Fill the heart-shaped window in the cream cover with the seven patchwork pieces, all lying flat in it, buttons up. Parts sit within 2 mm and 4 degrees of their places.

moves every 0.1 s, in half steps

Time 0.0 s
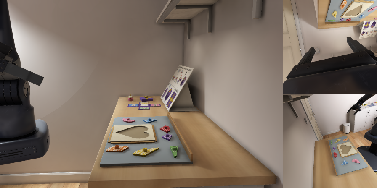C511 R440516384581548533459508591110e380441434

hold
R508500512499494501500
R523502528497486506500
R539502551494476514500
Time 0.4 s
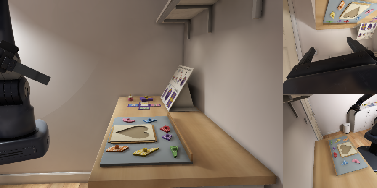C511 R443516388577551538452508587110e381441434

R553504574490466518492
R558506594485458522500
R558510605482452525481
R552512611478450526500
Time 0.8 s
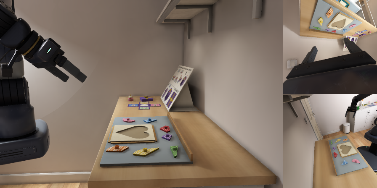C511 R455518408552568552426506566089e383441440

R547514615475450526482
R543516616470448523500
R536520614467448523482
R535526613463448521500
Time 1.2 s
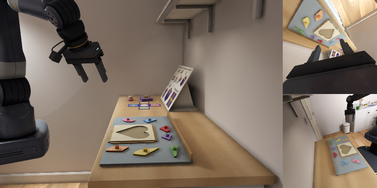C511 R463522433518586547405502532062e385441444

R535530610458450517482
R535534607457452513500
R538536607456454509484
R539538603457456504500
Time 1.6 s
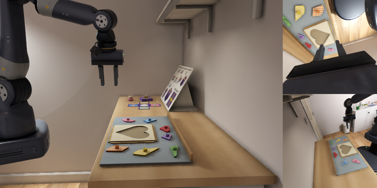C511 R471530456497598518400497497037e393441448

R538540604459458500488
R538542604463460496500
R535542604465462492500
R531542608468464489500
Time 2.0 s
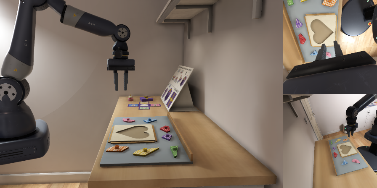C511 R479539478499599489405495469027e406445458

R526538610472466485500
R522540611474468484500
R516540611478468482500
R511538611481470482500
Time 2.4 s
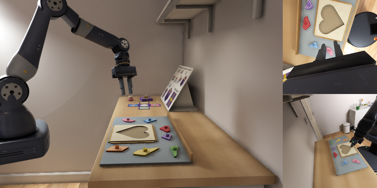C511 R484547502515595471415498447027e414451474

R504534603485472484500
R499528589489476486500
R497520566492482488500
R497512538496490493500
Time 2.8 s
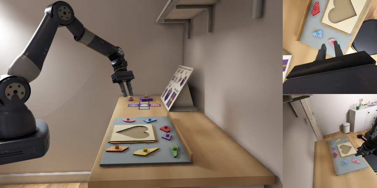C511 R484553520529590467424500434027e416457487

R500506514
R500500500501498499500
hold
hold
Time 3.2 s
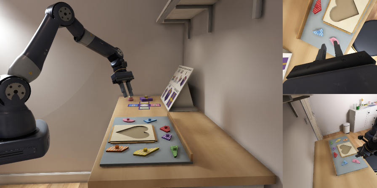C511 R484554521530589467425501433027e416458488

R499504499
R499516499e500518500
R499532496e500536500
R499544496e500546500
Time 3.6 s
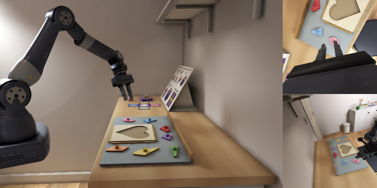C511 R484558521530589467425501433027e416462488

R500552497e503548503
R499552499e504548504
R499544499e501544501
R499540499e500542500
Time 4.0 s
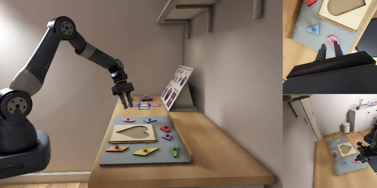C511 R484570521530589467425501434027e417472488

R499538499e500542500
R499530499e497540497
R500514497e497526497
hold
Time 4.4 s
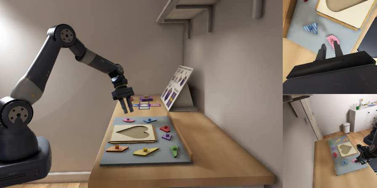C511 R484575521530589467425501433027e416480488

hold
R499500499
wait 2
R497504494
R498508489499500501500
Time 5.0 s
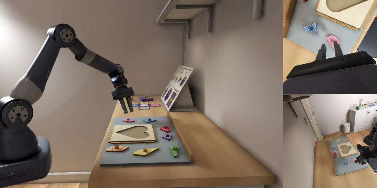C511 R484575521530589467425501433027e416479488

R498512486
R498516486
R496518487500502500500
R498520489
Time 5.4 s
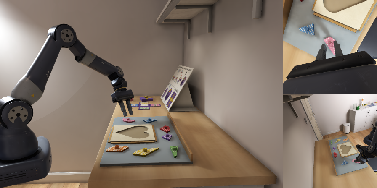C511 R483579518529589466425500434027e417480488

R499518493
R499516496
R500512497
R500508497
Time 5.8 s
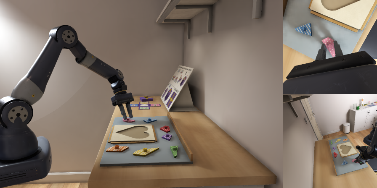C511 R483582517529589466425500434027e418481489

hold
hold
R499498499500500500473
hold
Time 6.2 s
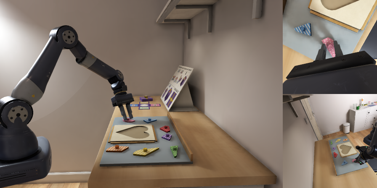C511 R483583517529589466425500434025e418481489

hold
hold
hold
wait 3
R499498496
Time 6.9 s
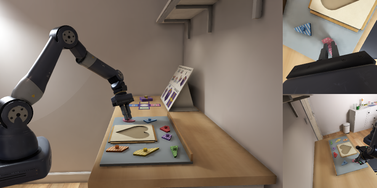C511 R483583517529589466425500434013e418481489

hold
hold
hold
R499490499
R500478497500496500500
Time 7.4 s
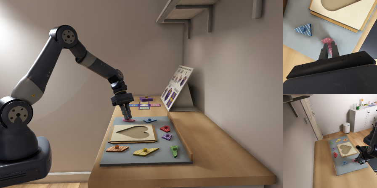C511 R483581517529589466425500434013e418481488

R502472490500484500500
R505470482500470500500
R509472472500452500500
R514476462500438500500
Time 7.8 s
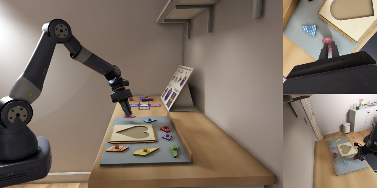C511 R485576513537589475446499416013e413475482

R516480455500434500500
R516482452499434499500
R517486451499432499500
R517488451500432500500
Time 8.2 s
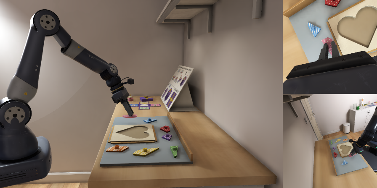C511 R488573504545589494487499401013e408469470

R516492452500438500500
R516494455500442500500
R515496458499446499500
R515496458499448499500
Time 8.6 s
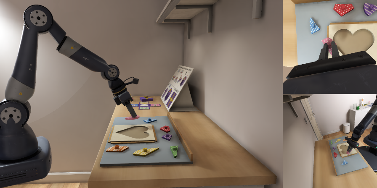C511 R492572493542589516535500406013e406467461

R514498459500446500500
R515498458500444500500
R516500455499442499500
R516500452497438500500
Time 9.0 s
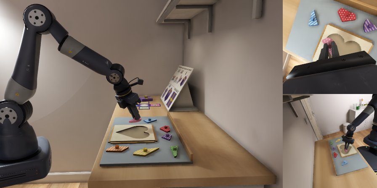C511 R495572484532589532570500429013e410467455

R517502451499434501500
R519506447500432500500
R519510447500432500500
R519514450500432500500
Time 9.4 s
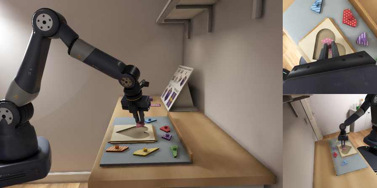C511 R499573473512589543596501471013e421472449

R516518452500436500500
R513522458499450499500
R508528471499472499500
R505524485
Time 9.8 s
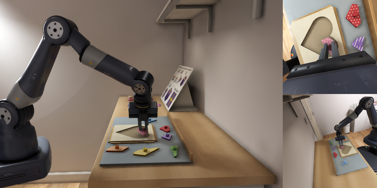C511 R502578466499589545600500501013e432479445

R503510494500498500500
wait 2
R497500500
hold
R499500501
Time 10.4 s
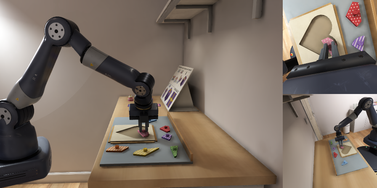C511 R502579465499589545600500502013e433480444

R497502508
R495504513
R495506510
R497506503
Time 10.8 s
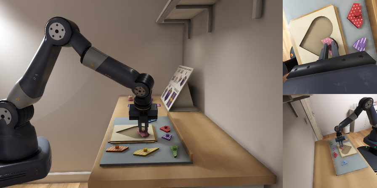C511 R502580467499589545600500502013e433480445

R500506500
R501506499
R504504499
R504502499
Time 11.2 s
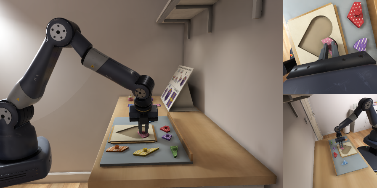C511 R502581467499589545600500502013e434481445

hold
hold
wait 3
R499498501
hold
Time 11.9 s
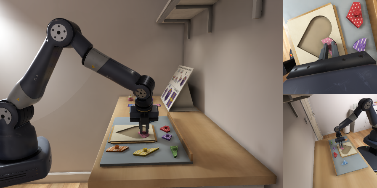C511 R503582467499589545600500502013e434481445

hold
hold
R501500499500498500500
hold
hold
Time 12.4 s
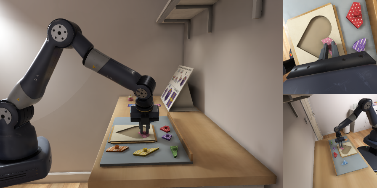C511 R503582467498589545600500503013e435482445

R499500499500500500510
R499502499500500500507
hold
hold
R497496500
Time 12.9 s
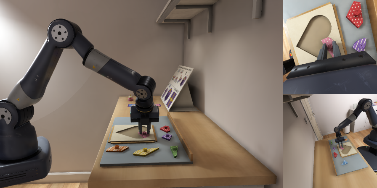C511 R503582467498589545600500503020e435482445

R497488500
R499478499500504500500
R499470493500516500500
R499468484500534500503
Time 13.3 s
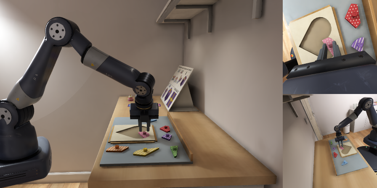C511 R503578467501589545600501498020e432480445

R499472476500552500500
R500478467500564500500
R500482462500570500500
R500486459499572499504
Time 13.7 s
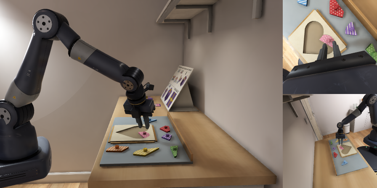C511 R503574460520589540589501454020e422473444

R500490459499572499500
R501492458500572500500
R503496456500570500500
R501496455500572500500
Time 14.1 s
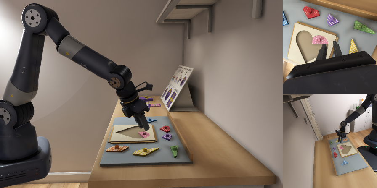C511 R503572451538590524553500415024e414469445

R500498456500572500500
R500500456500572500503
R500500456499572501500
R500500456499572501500
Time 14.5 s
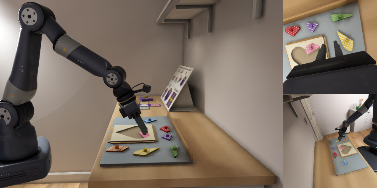C511 R503572441544590501502500400027e411468446

R501502455500572500500
R501504455500574500500
R500506456500572500500
R501508458500566500500
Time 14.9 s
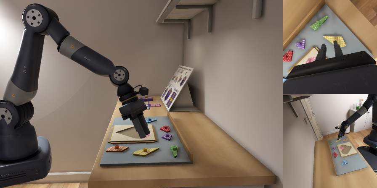C511 R504573433539590480457499410027e415469447

R500510465500550500500
R499510473500532500500
R499506484500516500500
hold
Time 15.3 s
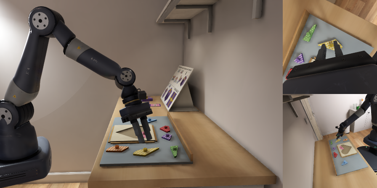C511 R504575426530590469430499429027e419471447

hold
hold
R500514500
R500528500501502499500
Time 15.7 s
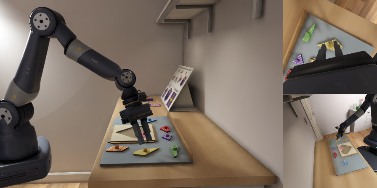C511 R504576426530590468430499429027e420472447

R500530500
R499524499
R499518499
R500512500
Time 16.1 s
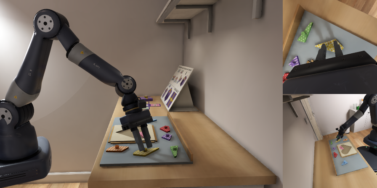C511 R504582426530590469429500430027e423474447

R500508500
hold
hold
R497500500499500499473
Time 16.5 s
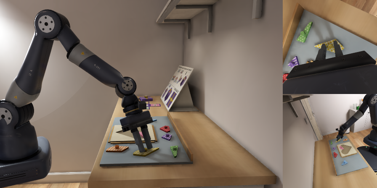C511 R504583426530590469429500430027e424474447

hold
R500498500500500500500
hold
hold
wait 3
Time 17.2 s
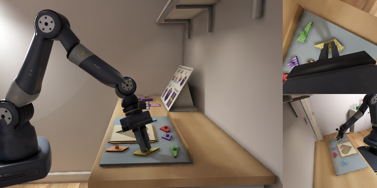C511 R504583426531590468429500430013e424474447

R497490500
R499480501500498500500
R497472506500484500500
R495468513500468500500
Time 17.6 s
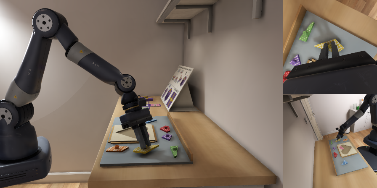C511 R504580426531590469430499428013e421472447

R491472520500452500500
R491476528500440500500
R488480534500434500500
R488484536500430500500
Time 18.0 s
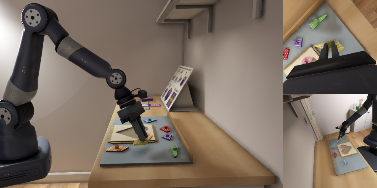C511 R502574432541590485468500405013e413469446

R486488538500430500500
R486490538500430500500
R486492538501430499500
R486494538501430499500
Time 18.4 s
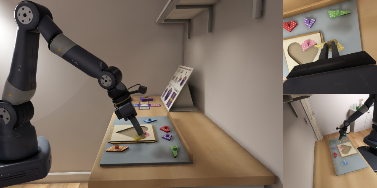C511 R499572440543590508518500402013e409467445

R486498541500430500500
R487500542500430500500
R486502541500430500500
R486504541500430500500
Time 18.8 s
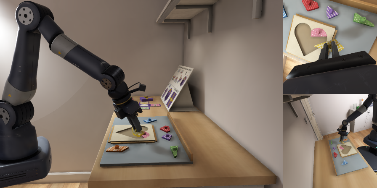C511 R497572448535590527560500420013e411468443

R486506541500432500500
R486508541500432500500
R486514541500434500500
R488520536500440500500
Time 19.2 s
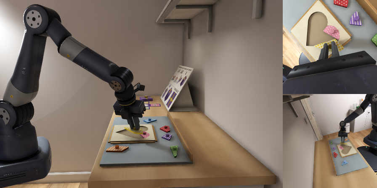C511 R494574458515589542594500465013e418471443

R489528527500458500500
R492530518501478501500
R495518510
hold
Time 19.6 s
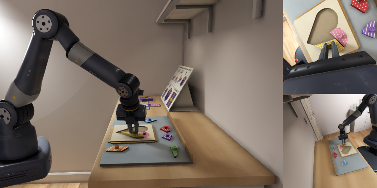C511 R492579462506589545599501485013e424474444

hold
hold
R499502501500498497500
R498504504
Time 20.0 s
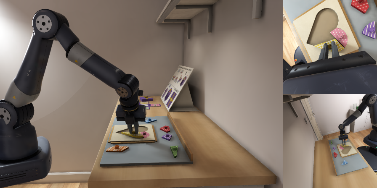C511 R492580463506589545599500486013e424474444

R498504504
R499506501
R500506497
R500506497
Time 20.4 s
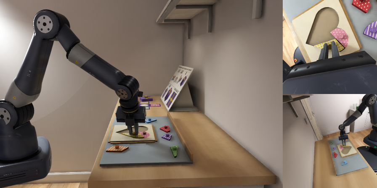C511 R492581463506589545599500486013e425475444

R502504496
R502502496
R502500496
hold
hold
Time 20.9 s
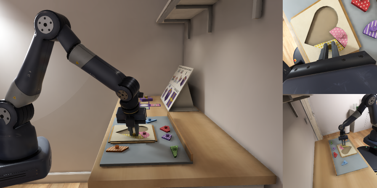C511 R493582462506589545599500486013e425475443

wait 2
R499498499499500501500
R499500499
R499502499500500500510
R499500499500500500507
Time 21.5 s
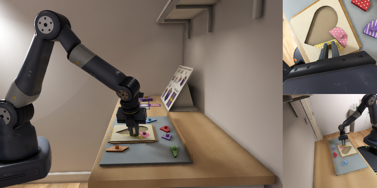C511 R493582462506589545599501486015e425475443

hold
hold
hold
R500490500
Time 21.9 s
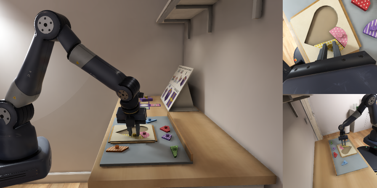C511 R493582462506589544599501485020e425475443

R501478499500502500500
R510466490500510500500
R525460477500522500503
R547464459500536500500
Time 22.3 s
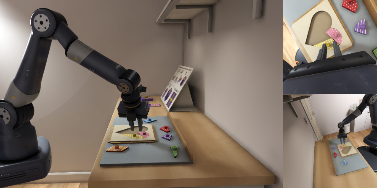C511 R495576460509589544597501478023e423474443

R563472444501546499500
R573484434501548499500
R574492433500548500503
R576498434500548500500
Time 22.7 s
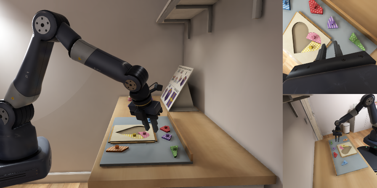C511 R512572445525589537581501442026e426476439

R576500434499548499500
R571506436499546499500
R564510443499540499500
R548512458499528499500
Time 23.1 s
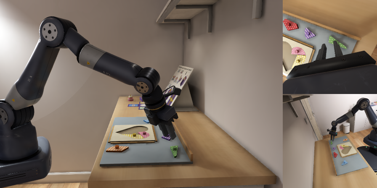C511 R527574432536590527559501419026e433482435

R532512473500516500500
R516508485
R503502494499502499500
hold
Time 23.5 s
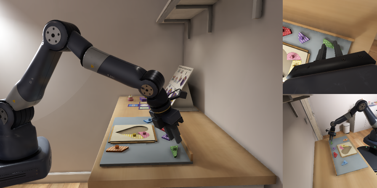C511 R530575429537590525555501417026e436484433

hold
R500512503
R501526507501500499500
R501530507
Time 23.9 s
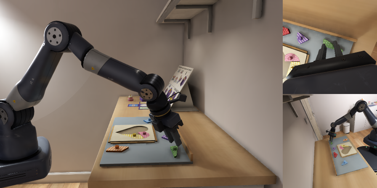C511 R531579430537589525555500417026e437485434

R500522503
R499516501
R499512501
R499508501
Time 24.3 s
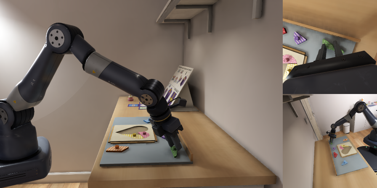C511 R531582430537589525555500417026e439487433

hold
hold
R499498499500500500474
hold
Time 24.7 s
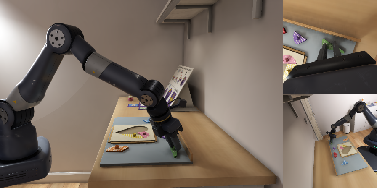C511 R531583430537589525555500417017e439487433

hold
hold
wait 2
R499490501
R497478503500502500500
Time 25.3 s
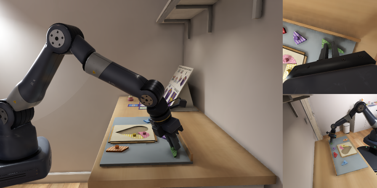C511 R531582430537589525555501417013e439487433

R488466511500516500500
R474462522500532500500
R458464540500550500500
R443472553500560500500
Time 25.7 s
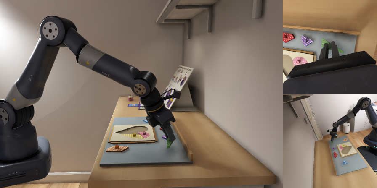C511 R526575435542589516535501406013e431479439

R439478558500562500500
R442484555500560500500
R442492555500560500500
R442496555501558501500
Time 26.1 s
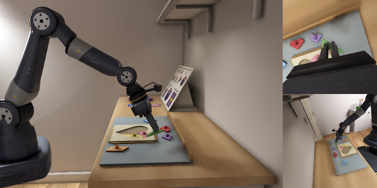C511 R515572446545589498496500400013e418471449

R439498558501560501500
R437502559501564501500
R434506562500566500500
R433514563501566501500
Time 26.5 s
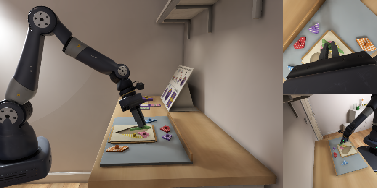C511 R500572460538589476447499415013e413469458

R436524557501560501500
R453532541501542501500
R472532523501522501500
R488520508
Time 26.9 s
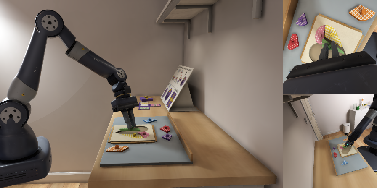C511 R490578469528589465423499436013e415471465

hold
hold
hold
R500502494500500497500
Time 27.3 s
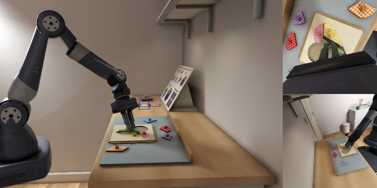C511 R489579469527590465423499436013e415471465

R500504489
R500506489
R500506494
R500506497
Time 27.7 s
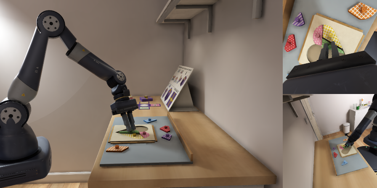C511 R490580468528589465423500436013e416471464

R500506497
R502506496
R503504494
R502500496
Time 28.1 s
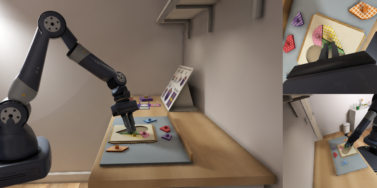C511 R490582467528589465423500436013e417472464

hold
hold
hold
R499500499500502500500
hold
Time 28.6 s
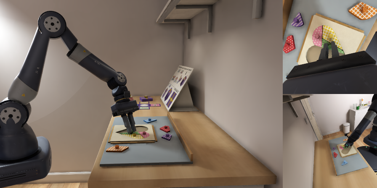C511 R490582467528589465423500436013e417472464

R499502499
R499502499500500500510
R499500499500500500507
hold
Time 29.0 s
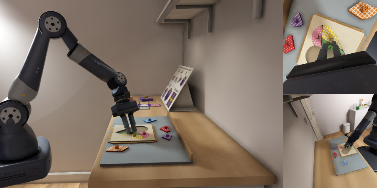C511 R490582467528589465423499437020e417472465

hold
hold
R500488500
R499476496500502500500
R495464486500512500503
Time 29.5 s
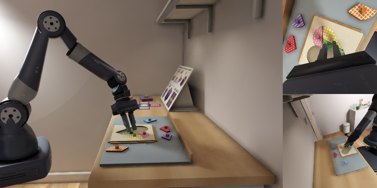C511 R490580467528589465422499437020e415471464

R490460469500524500504
R481464441500542500500
R473476419501554501500
R469488408503560500500
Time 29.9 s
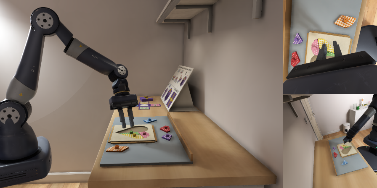C511 R487573458519589459410499457024e412469460

R468496404501560501503
R469504408500556500500
R471510417500550500500
R478514438500536500500
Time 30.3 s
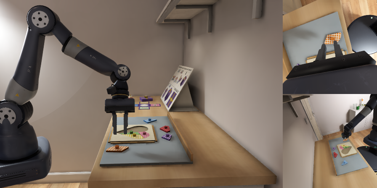C511 R480573438501590457400500498027e414469453

R486514459500522500500
R492510480500510500500
R497502494
hold
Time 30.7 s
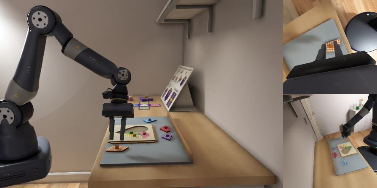C511 R478575431494590457401500513027e416470451

hold
R499512501
R498526504
R498530504
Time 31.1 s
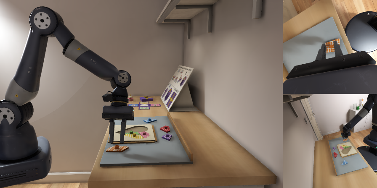C511 R478578431494590457401500513027e417470452

R497524503
R497518503
R499512501
R500508500
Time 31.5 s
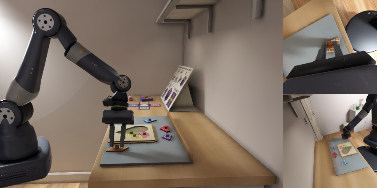C511 R477583432494590457401500513027e420472452

hold
hold
R499500499500500500473
hold
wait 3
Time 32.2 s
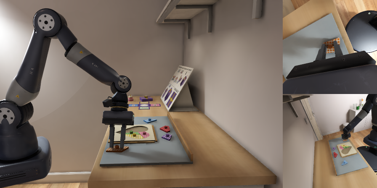C511 R477583432494590457401499513027e420472452

hold
hold
hold
hold
hold
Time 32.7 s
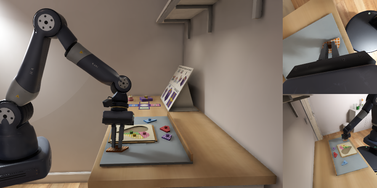C511 R477583432494590457401499513013e420472452

R499488501
R499478501500496500500
R501474504500484500500
R504476510500468500500
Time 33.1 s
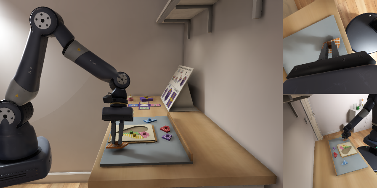C511 R477580432496590457400499508013e417470452

R508478517500452500500
R509480522499440499500
R511484526499434499500
R510486529500430500500
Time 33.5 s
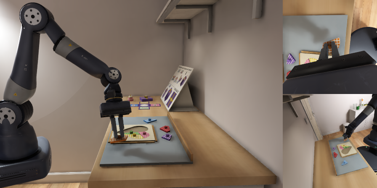C511 R480575437517590460408500460013e408467453

R512488530500432500500
R512490530500432500500
R513492532500432500500
R515492530500432500500
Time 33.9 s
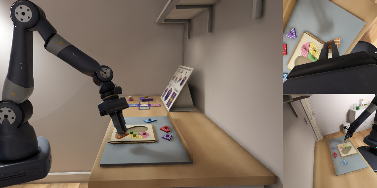C511 R483573444535590473440499420013e401465452

R515492530500432500500
R513494532500432500500
R513494532500432500500
R513496532500432500500
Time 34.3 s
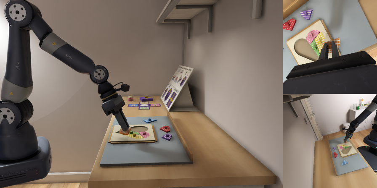C511 R486572451543590494486500401013e398464451

R516498532500430500500
R515498530500430500500
R515498533500432500500
R513498534500430500500
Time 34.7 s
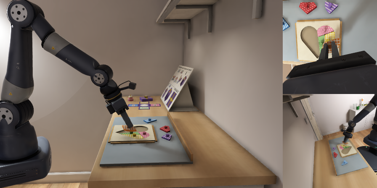C511 R489572457541590513530500405013e400464449

R513502534500430500500
R515502533500432500500
R515502533500430500500
R515502533500430500500
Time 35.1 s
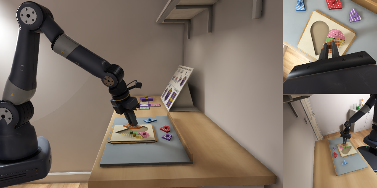C511 R492572465529590532574500432013e409467448

R513504534500432500500
R513506534500432500500
R513508534500430500500
R513510534500432500500
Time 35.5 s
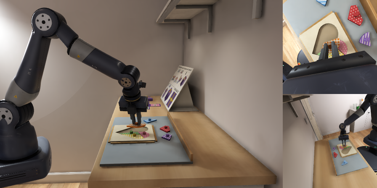C511 R495574473506590543599501484013e421472448

R513514534500434500500
R512516530500440500500
R511522523500460500500
R508526517500480500500
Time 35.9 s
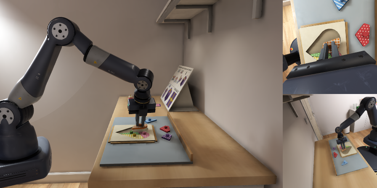C511 R498578479490590542598501521013e432479451

R503518509
R500504503
hold
hold
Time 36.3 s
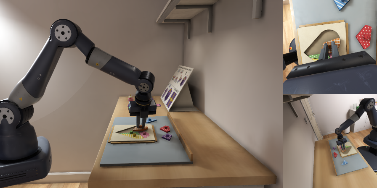C511 R499579480490590542597501522013e434481452

R497500503
R497504506
R498506504
R500506500
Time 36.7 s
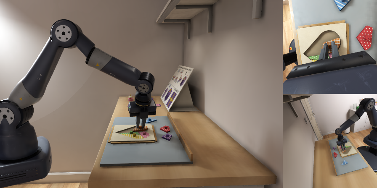C511 R498580481489590542598501522013e434481452

R499504499
R500504497
R503504497
R503502497
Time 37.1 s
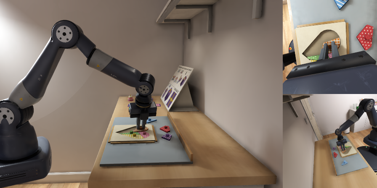C511 R499582481490590542598501522013e435482452

hold
hold
R499500499
R499502499501500499500
hold
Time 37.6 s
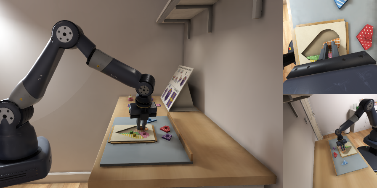C511 R499582480490590543598500522013e435482452

R499500499500500500510
R499500499499500499507
hold
R497500500500500500500
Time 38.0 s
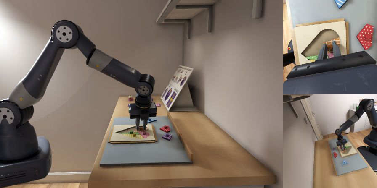C511 R499582480491590542598500522020e435482452

R500498500
R500488500
R500476497500502500500
R509466492500512500500
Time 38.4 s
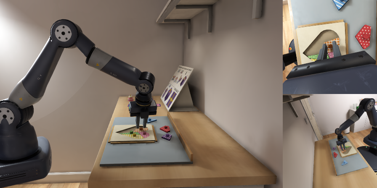C511 R499580480490590542598500522020e434481452

R523460484501526499504
R542466472501542499500
R558476459503554500505
R569486454503560500500
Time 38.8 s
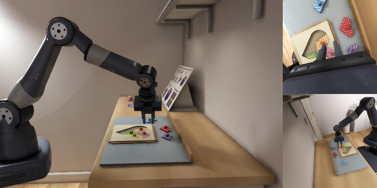C511 R508573475503590544600500493026e433480449

R572494451501560499500
R569502454501558499500
R564506457501554499500
R549510468500540500500
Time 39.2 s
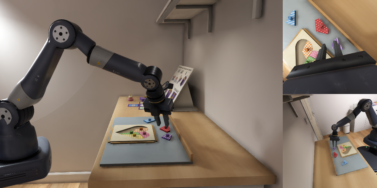C511 R524574464523589539586501448026e436482446

R533512477500524500500
R516508488
hold
R497498500499502499500
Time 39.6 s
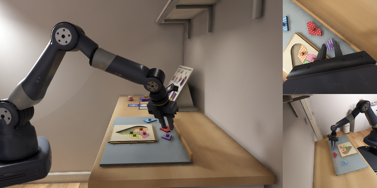C511 R528575462525589537582501443026e438484445

hold
hold
R500512500500498500500
R500524500
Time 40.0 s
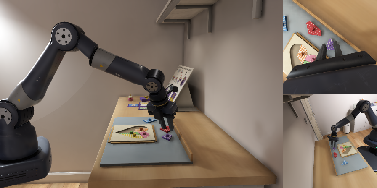C511 R528577462526589537582500443026e438484445

R500528500
R499524501
R499518501
R497512500
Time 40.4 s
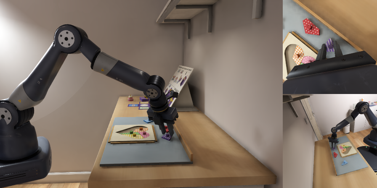C511 R528582462526589537582500443026e440486445

R499506499501500501500
R499502499
hold
hold
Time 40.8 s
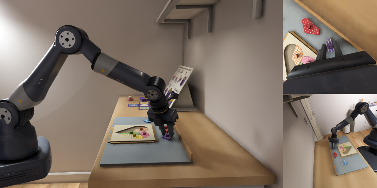C511 R528583462525589537582501443026e441487445

R499498501500500500474
hold
hold
R499500499
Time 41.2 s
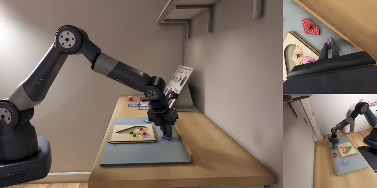C511 R528583462525589537582501443013e441487445

hold
hold
R499490499
R496478501499502499500
R487462512499516499500
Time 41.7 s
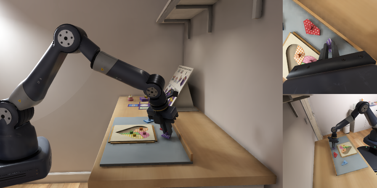C511 R527580462526589536581500441013e440486445

R472456526500534500500
R455458542500552500500
R442468558500564500500
R439480560500564500500
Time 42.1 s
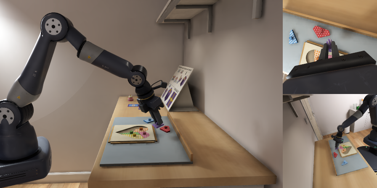C511 R517573472538590523551500414013e426476452

R440490559500560500500
R442502555501556501500
R446512554503556500500
R449520551501552499500
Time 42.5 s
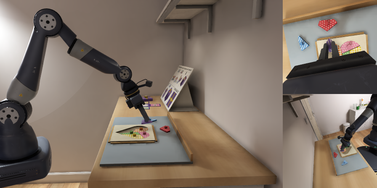C511 R507573483544590507516500401013e416470460

R461528537500536500500
R475532520501520501500
R488524508
hold
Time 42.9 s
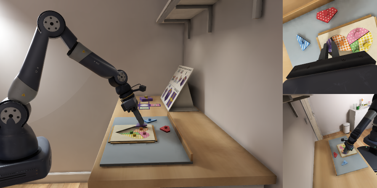C511 R501579488545590499499500400013e416471464

R500500500500502500500
R500498500
hold
hold
R500502494
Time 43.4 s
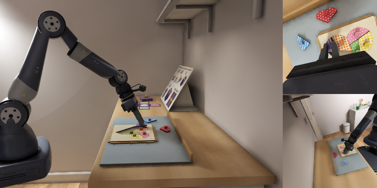C511 R501579488545590499498500400013e416471465

R500506492
R502508493500502500500
R500506497
R499506499
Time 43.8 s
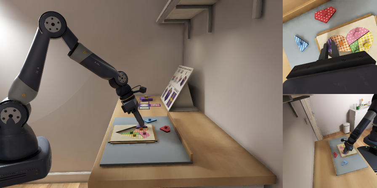C511 R501581487544590498497500400013e417472465

R499506499
hold
hold
hold
R501500499501500499500
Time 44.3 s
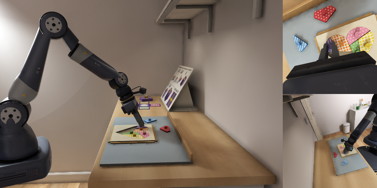C511 R501582487544590498497500400013e417472465

hold
R500502500
R499502499500500500510
R499500499500500500507
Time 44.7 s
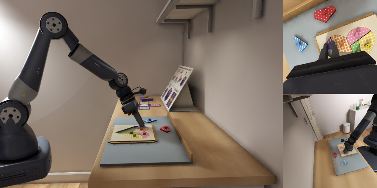C511 R501582487545589499497500400017e418472465

hold
hold
hold
R499488499
R501476501
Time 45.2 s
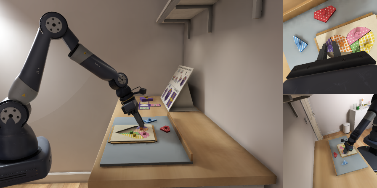C511 R501582487545589499497500400020e417472465

R507464516500496500503
R512460533500494500505
R521468560500492500500
R530480584500488500500
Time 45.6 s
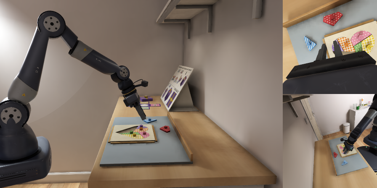C511 R504574495545589501501500400025e416472466

R533494593500488500500
R530504587500490500500
R525510567500492500500
R516512543501494499500
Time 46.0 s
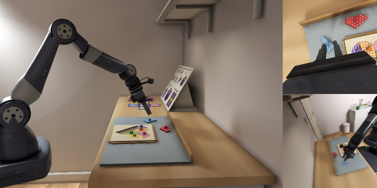C511 R511574513544590503508500400025e423478475

R506508521
hold
hold
hold
hold
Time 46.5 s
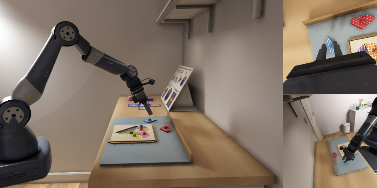C511 R512576516545589505510500400025e424479476

hold
R499498496
hold
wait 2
R500512500
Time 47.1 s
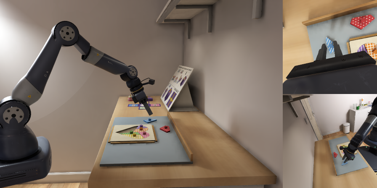C511 R512575516545589505510500400025e424479476

R500526500
R499530499499500501500
R499522499
R500516500
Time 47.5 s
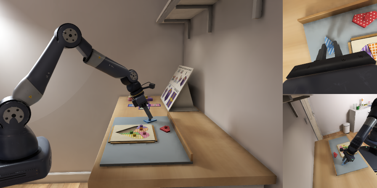C511 R512581516544590504510500400025e426481478

R499512499
R500506497
R500502497
hold
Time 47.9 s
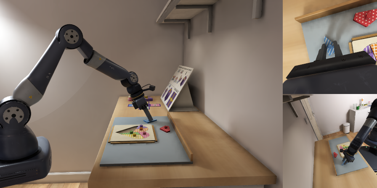C511 R512583516544590504510500400025e427482478

R499498499500500500475
hold
hold
hold
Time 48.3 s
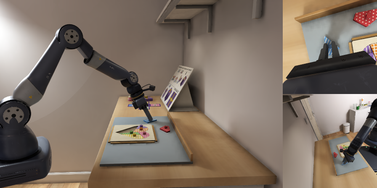C511 R512583516544590504510500400013e427482478

hold
hold
R499488499
R497478497500498500500
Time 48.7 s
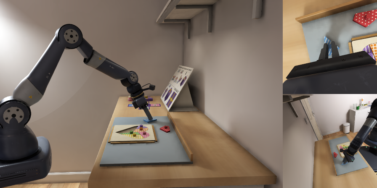C511 R512582516544590504510500400013e427481478

R489464486500490500500
R478456468500480500500
R464458444500468500500
R451468425501460501500
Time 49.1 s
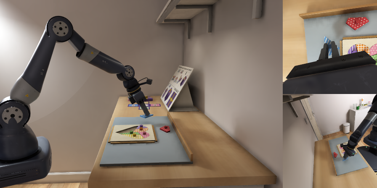C511 R506574507543590512528500404013e420475471

R445482415501456501500
R443494413500454500500
R445510418499456499500
R450522426499462499500
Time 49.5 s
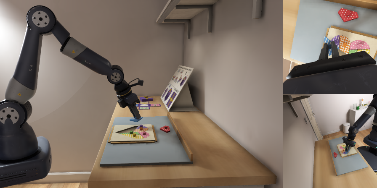C511 R494574490537589526557501417013e410468458

R465532448499474501500
R480534470499486501500
R492522488
hold
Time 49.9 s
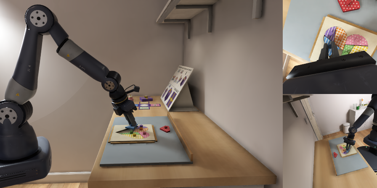C511 R490579484534589529564501423013e411468455

R499500499
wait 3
R500500500
R501500501
hold
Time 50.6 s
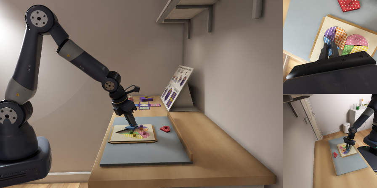C511 R491579484534590529564500423013e411468456

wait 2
R499502501
R497506503
R499508501
R499506499
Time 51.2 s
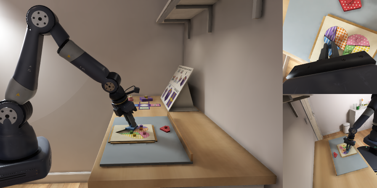C511 R490581485534590529564500423013e412468456

R500506500
R499506501
R500504503
R501502504
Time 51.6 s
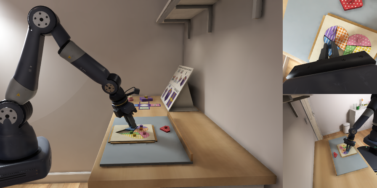C511 R490582485534590529564500423013e413469456

hold
hold
hold
R500500500
R500502500500500500510
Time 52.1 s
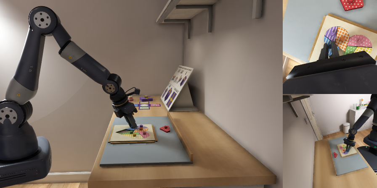C511 R491582485534590529564500423013e414469456

R499502499500500500507
R499500499
hold
R500496500
R500488500
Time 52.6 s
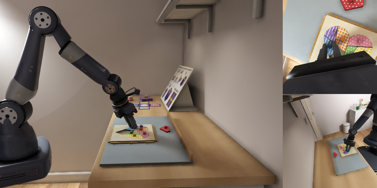C511 R491582485534590529564500423020e414469456

R501478499
R513466499500496500503
R528458501500492500504
R557464502500488500500
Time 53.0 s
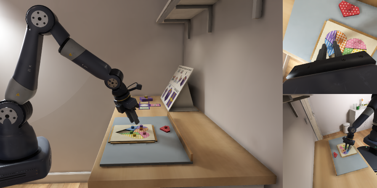C511 R493577486533590529565500424024e412468456

R579474502500484500500
R590488503501482501500
R593496503501482499503
R589504501501484499500
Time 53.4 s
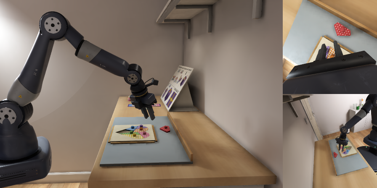C511 R510572486529590534574501433027e425475456

R581510501501486499500
R561514500501490499500
R540514501500494500500
R520506501
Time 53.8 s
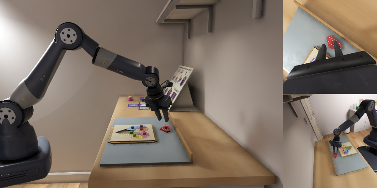C511 R526575487526589537580501440027e437484456

hold
hold
hold
hold
hold
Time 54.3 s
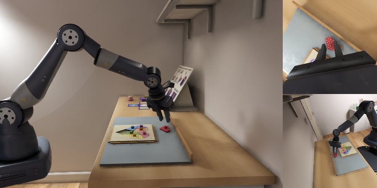C511 R527576487526589537580501440027e438484456

R501512499
R504524499501498499500
R506528497
R504522496
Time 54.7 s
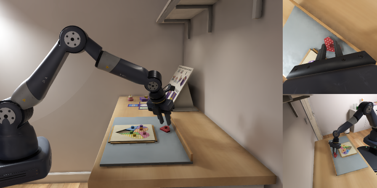C511 R528579487526589537581501441027e440486456

R501516499
R500510500
R500506500
R499504499
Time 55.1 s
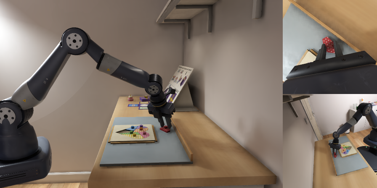C511 R529583486526589537581501441027e441488456

hold
hold
R497498500499500499473
hold
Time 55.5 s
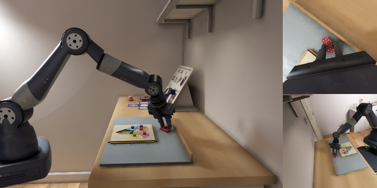C511 R529583486526589537581501441023e441488456

hold
hold
hold
hold
R499488499
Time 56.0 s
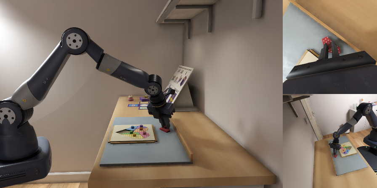C511 R528583486526589537581501441013e441487456

R497478500500504500500
R487468495500514500500
R473464492500528500500
R454464489500546500500
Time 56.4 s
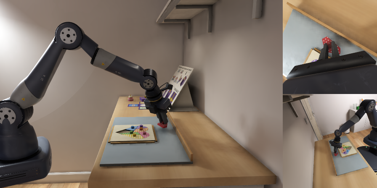C511 R525576485532589532571501430013e436483456

R438468484500560500500
R428476482500564500500
R426484482499564501500
R423490482499566501500
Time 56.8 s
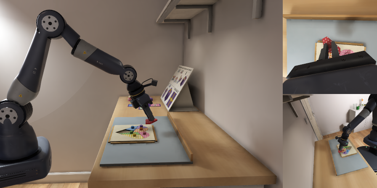C511 R511572482542589516536500407013e419472458

R421494481500566500500
R420500479500566500500
R421506481500566503500
R424514481500564503500
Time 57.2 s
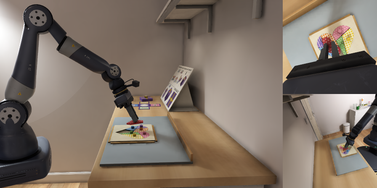C511 R492573478544590491482499402013e407467459

R431522482501558501500
R448530486500540500500
R469532491500520500500
R487522495
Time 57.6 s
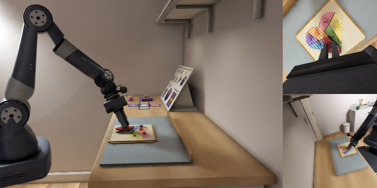C511 R483578475540589481459499409013e405467461

hold
hold
hold
R500502494
R502506490500502500500
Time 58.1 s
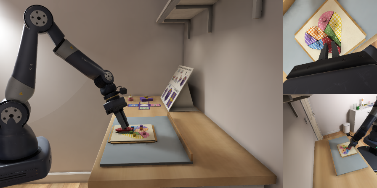C511 R483580474540590481459499409013e406467462

R502508493
R500508497
R499506499
R499506499
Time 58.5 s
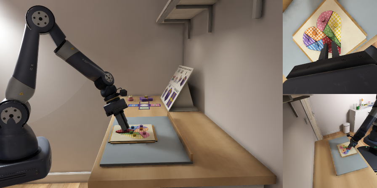C511 R483581474540590481458499409013e407467462

hold
hold
hold
R500500500501500499500
R500502500
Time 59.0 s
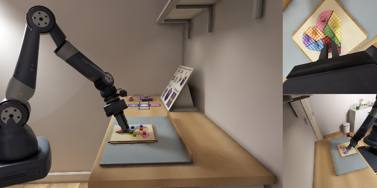C511 R483582474540589481458500409013e407467462

R499502499
R499502499500500500510
R500500500500500500507
R500500500
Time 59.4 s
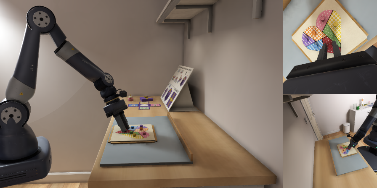C511 R483582474540589481458500409020e408467462

hold
R499498499
R499488499
R499476499500500500510
R497462500
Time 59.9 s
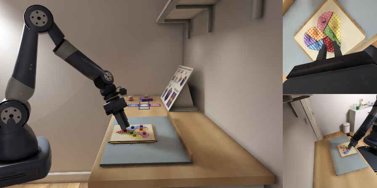C511 R483580474541589481458500409024e406467461

R493450501500500500521
R490436504
R490432504500500500516
R493440504
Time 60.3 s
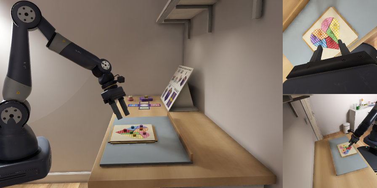C511 R481566475541589481458500409055e397464458

R494452503500500500506
R496470501
R497482500
hold
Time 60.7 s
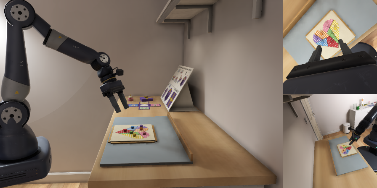C511 R480560475541589481458500409060e392463456

hold
hold
hold
hold
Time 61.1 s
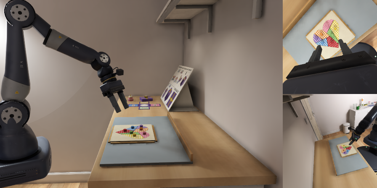C511 R480560475541589481458500409060e392463456

hold
hold
hold
hold
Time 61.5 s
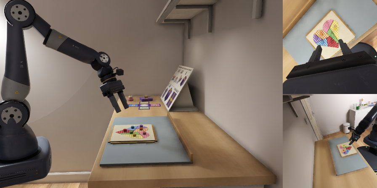C511 R480560475541589481458500409060e392463456

done
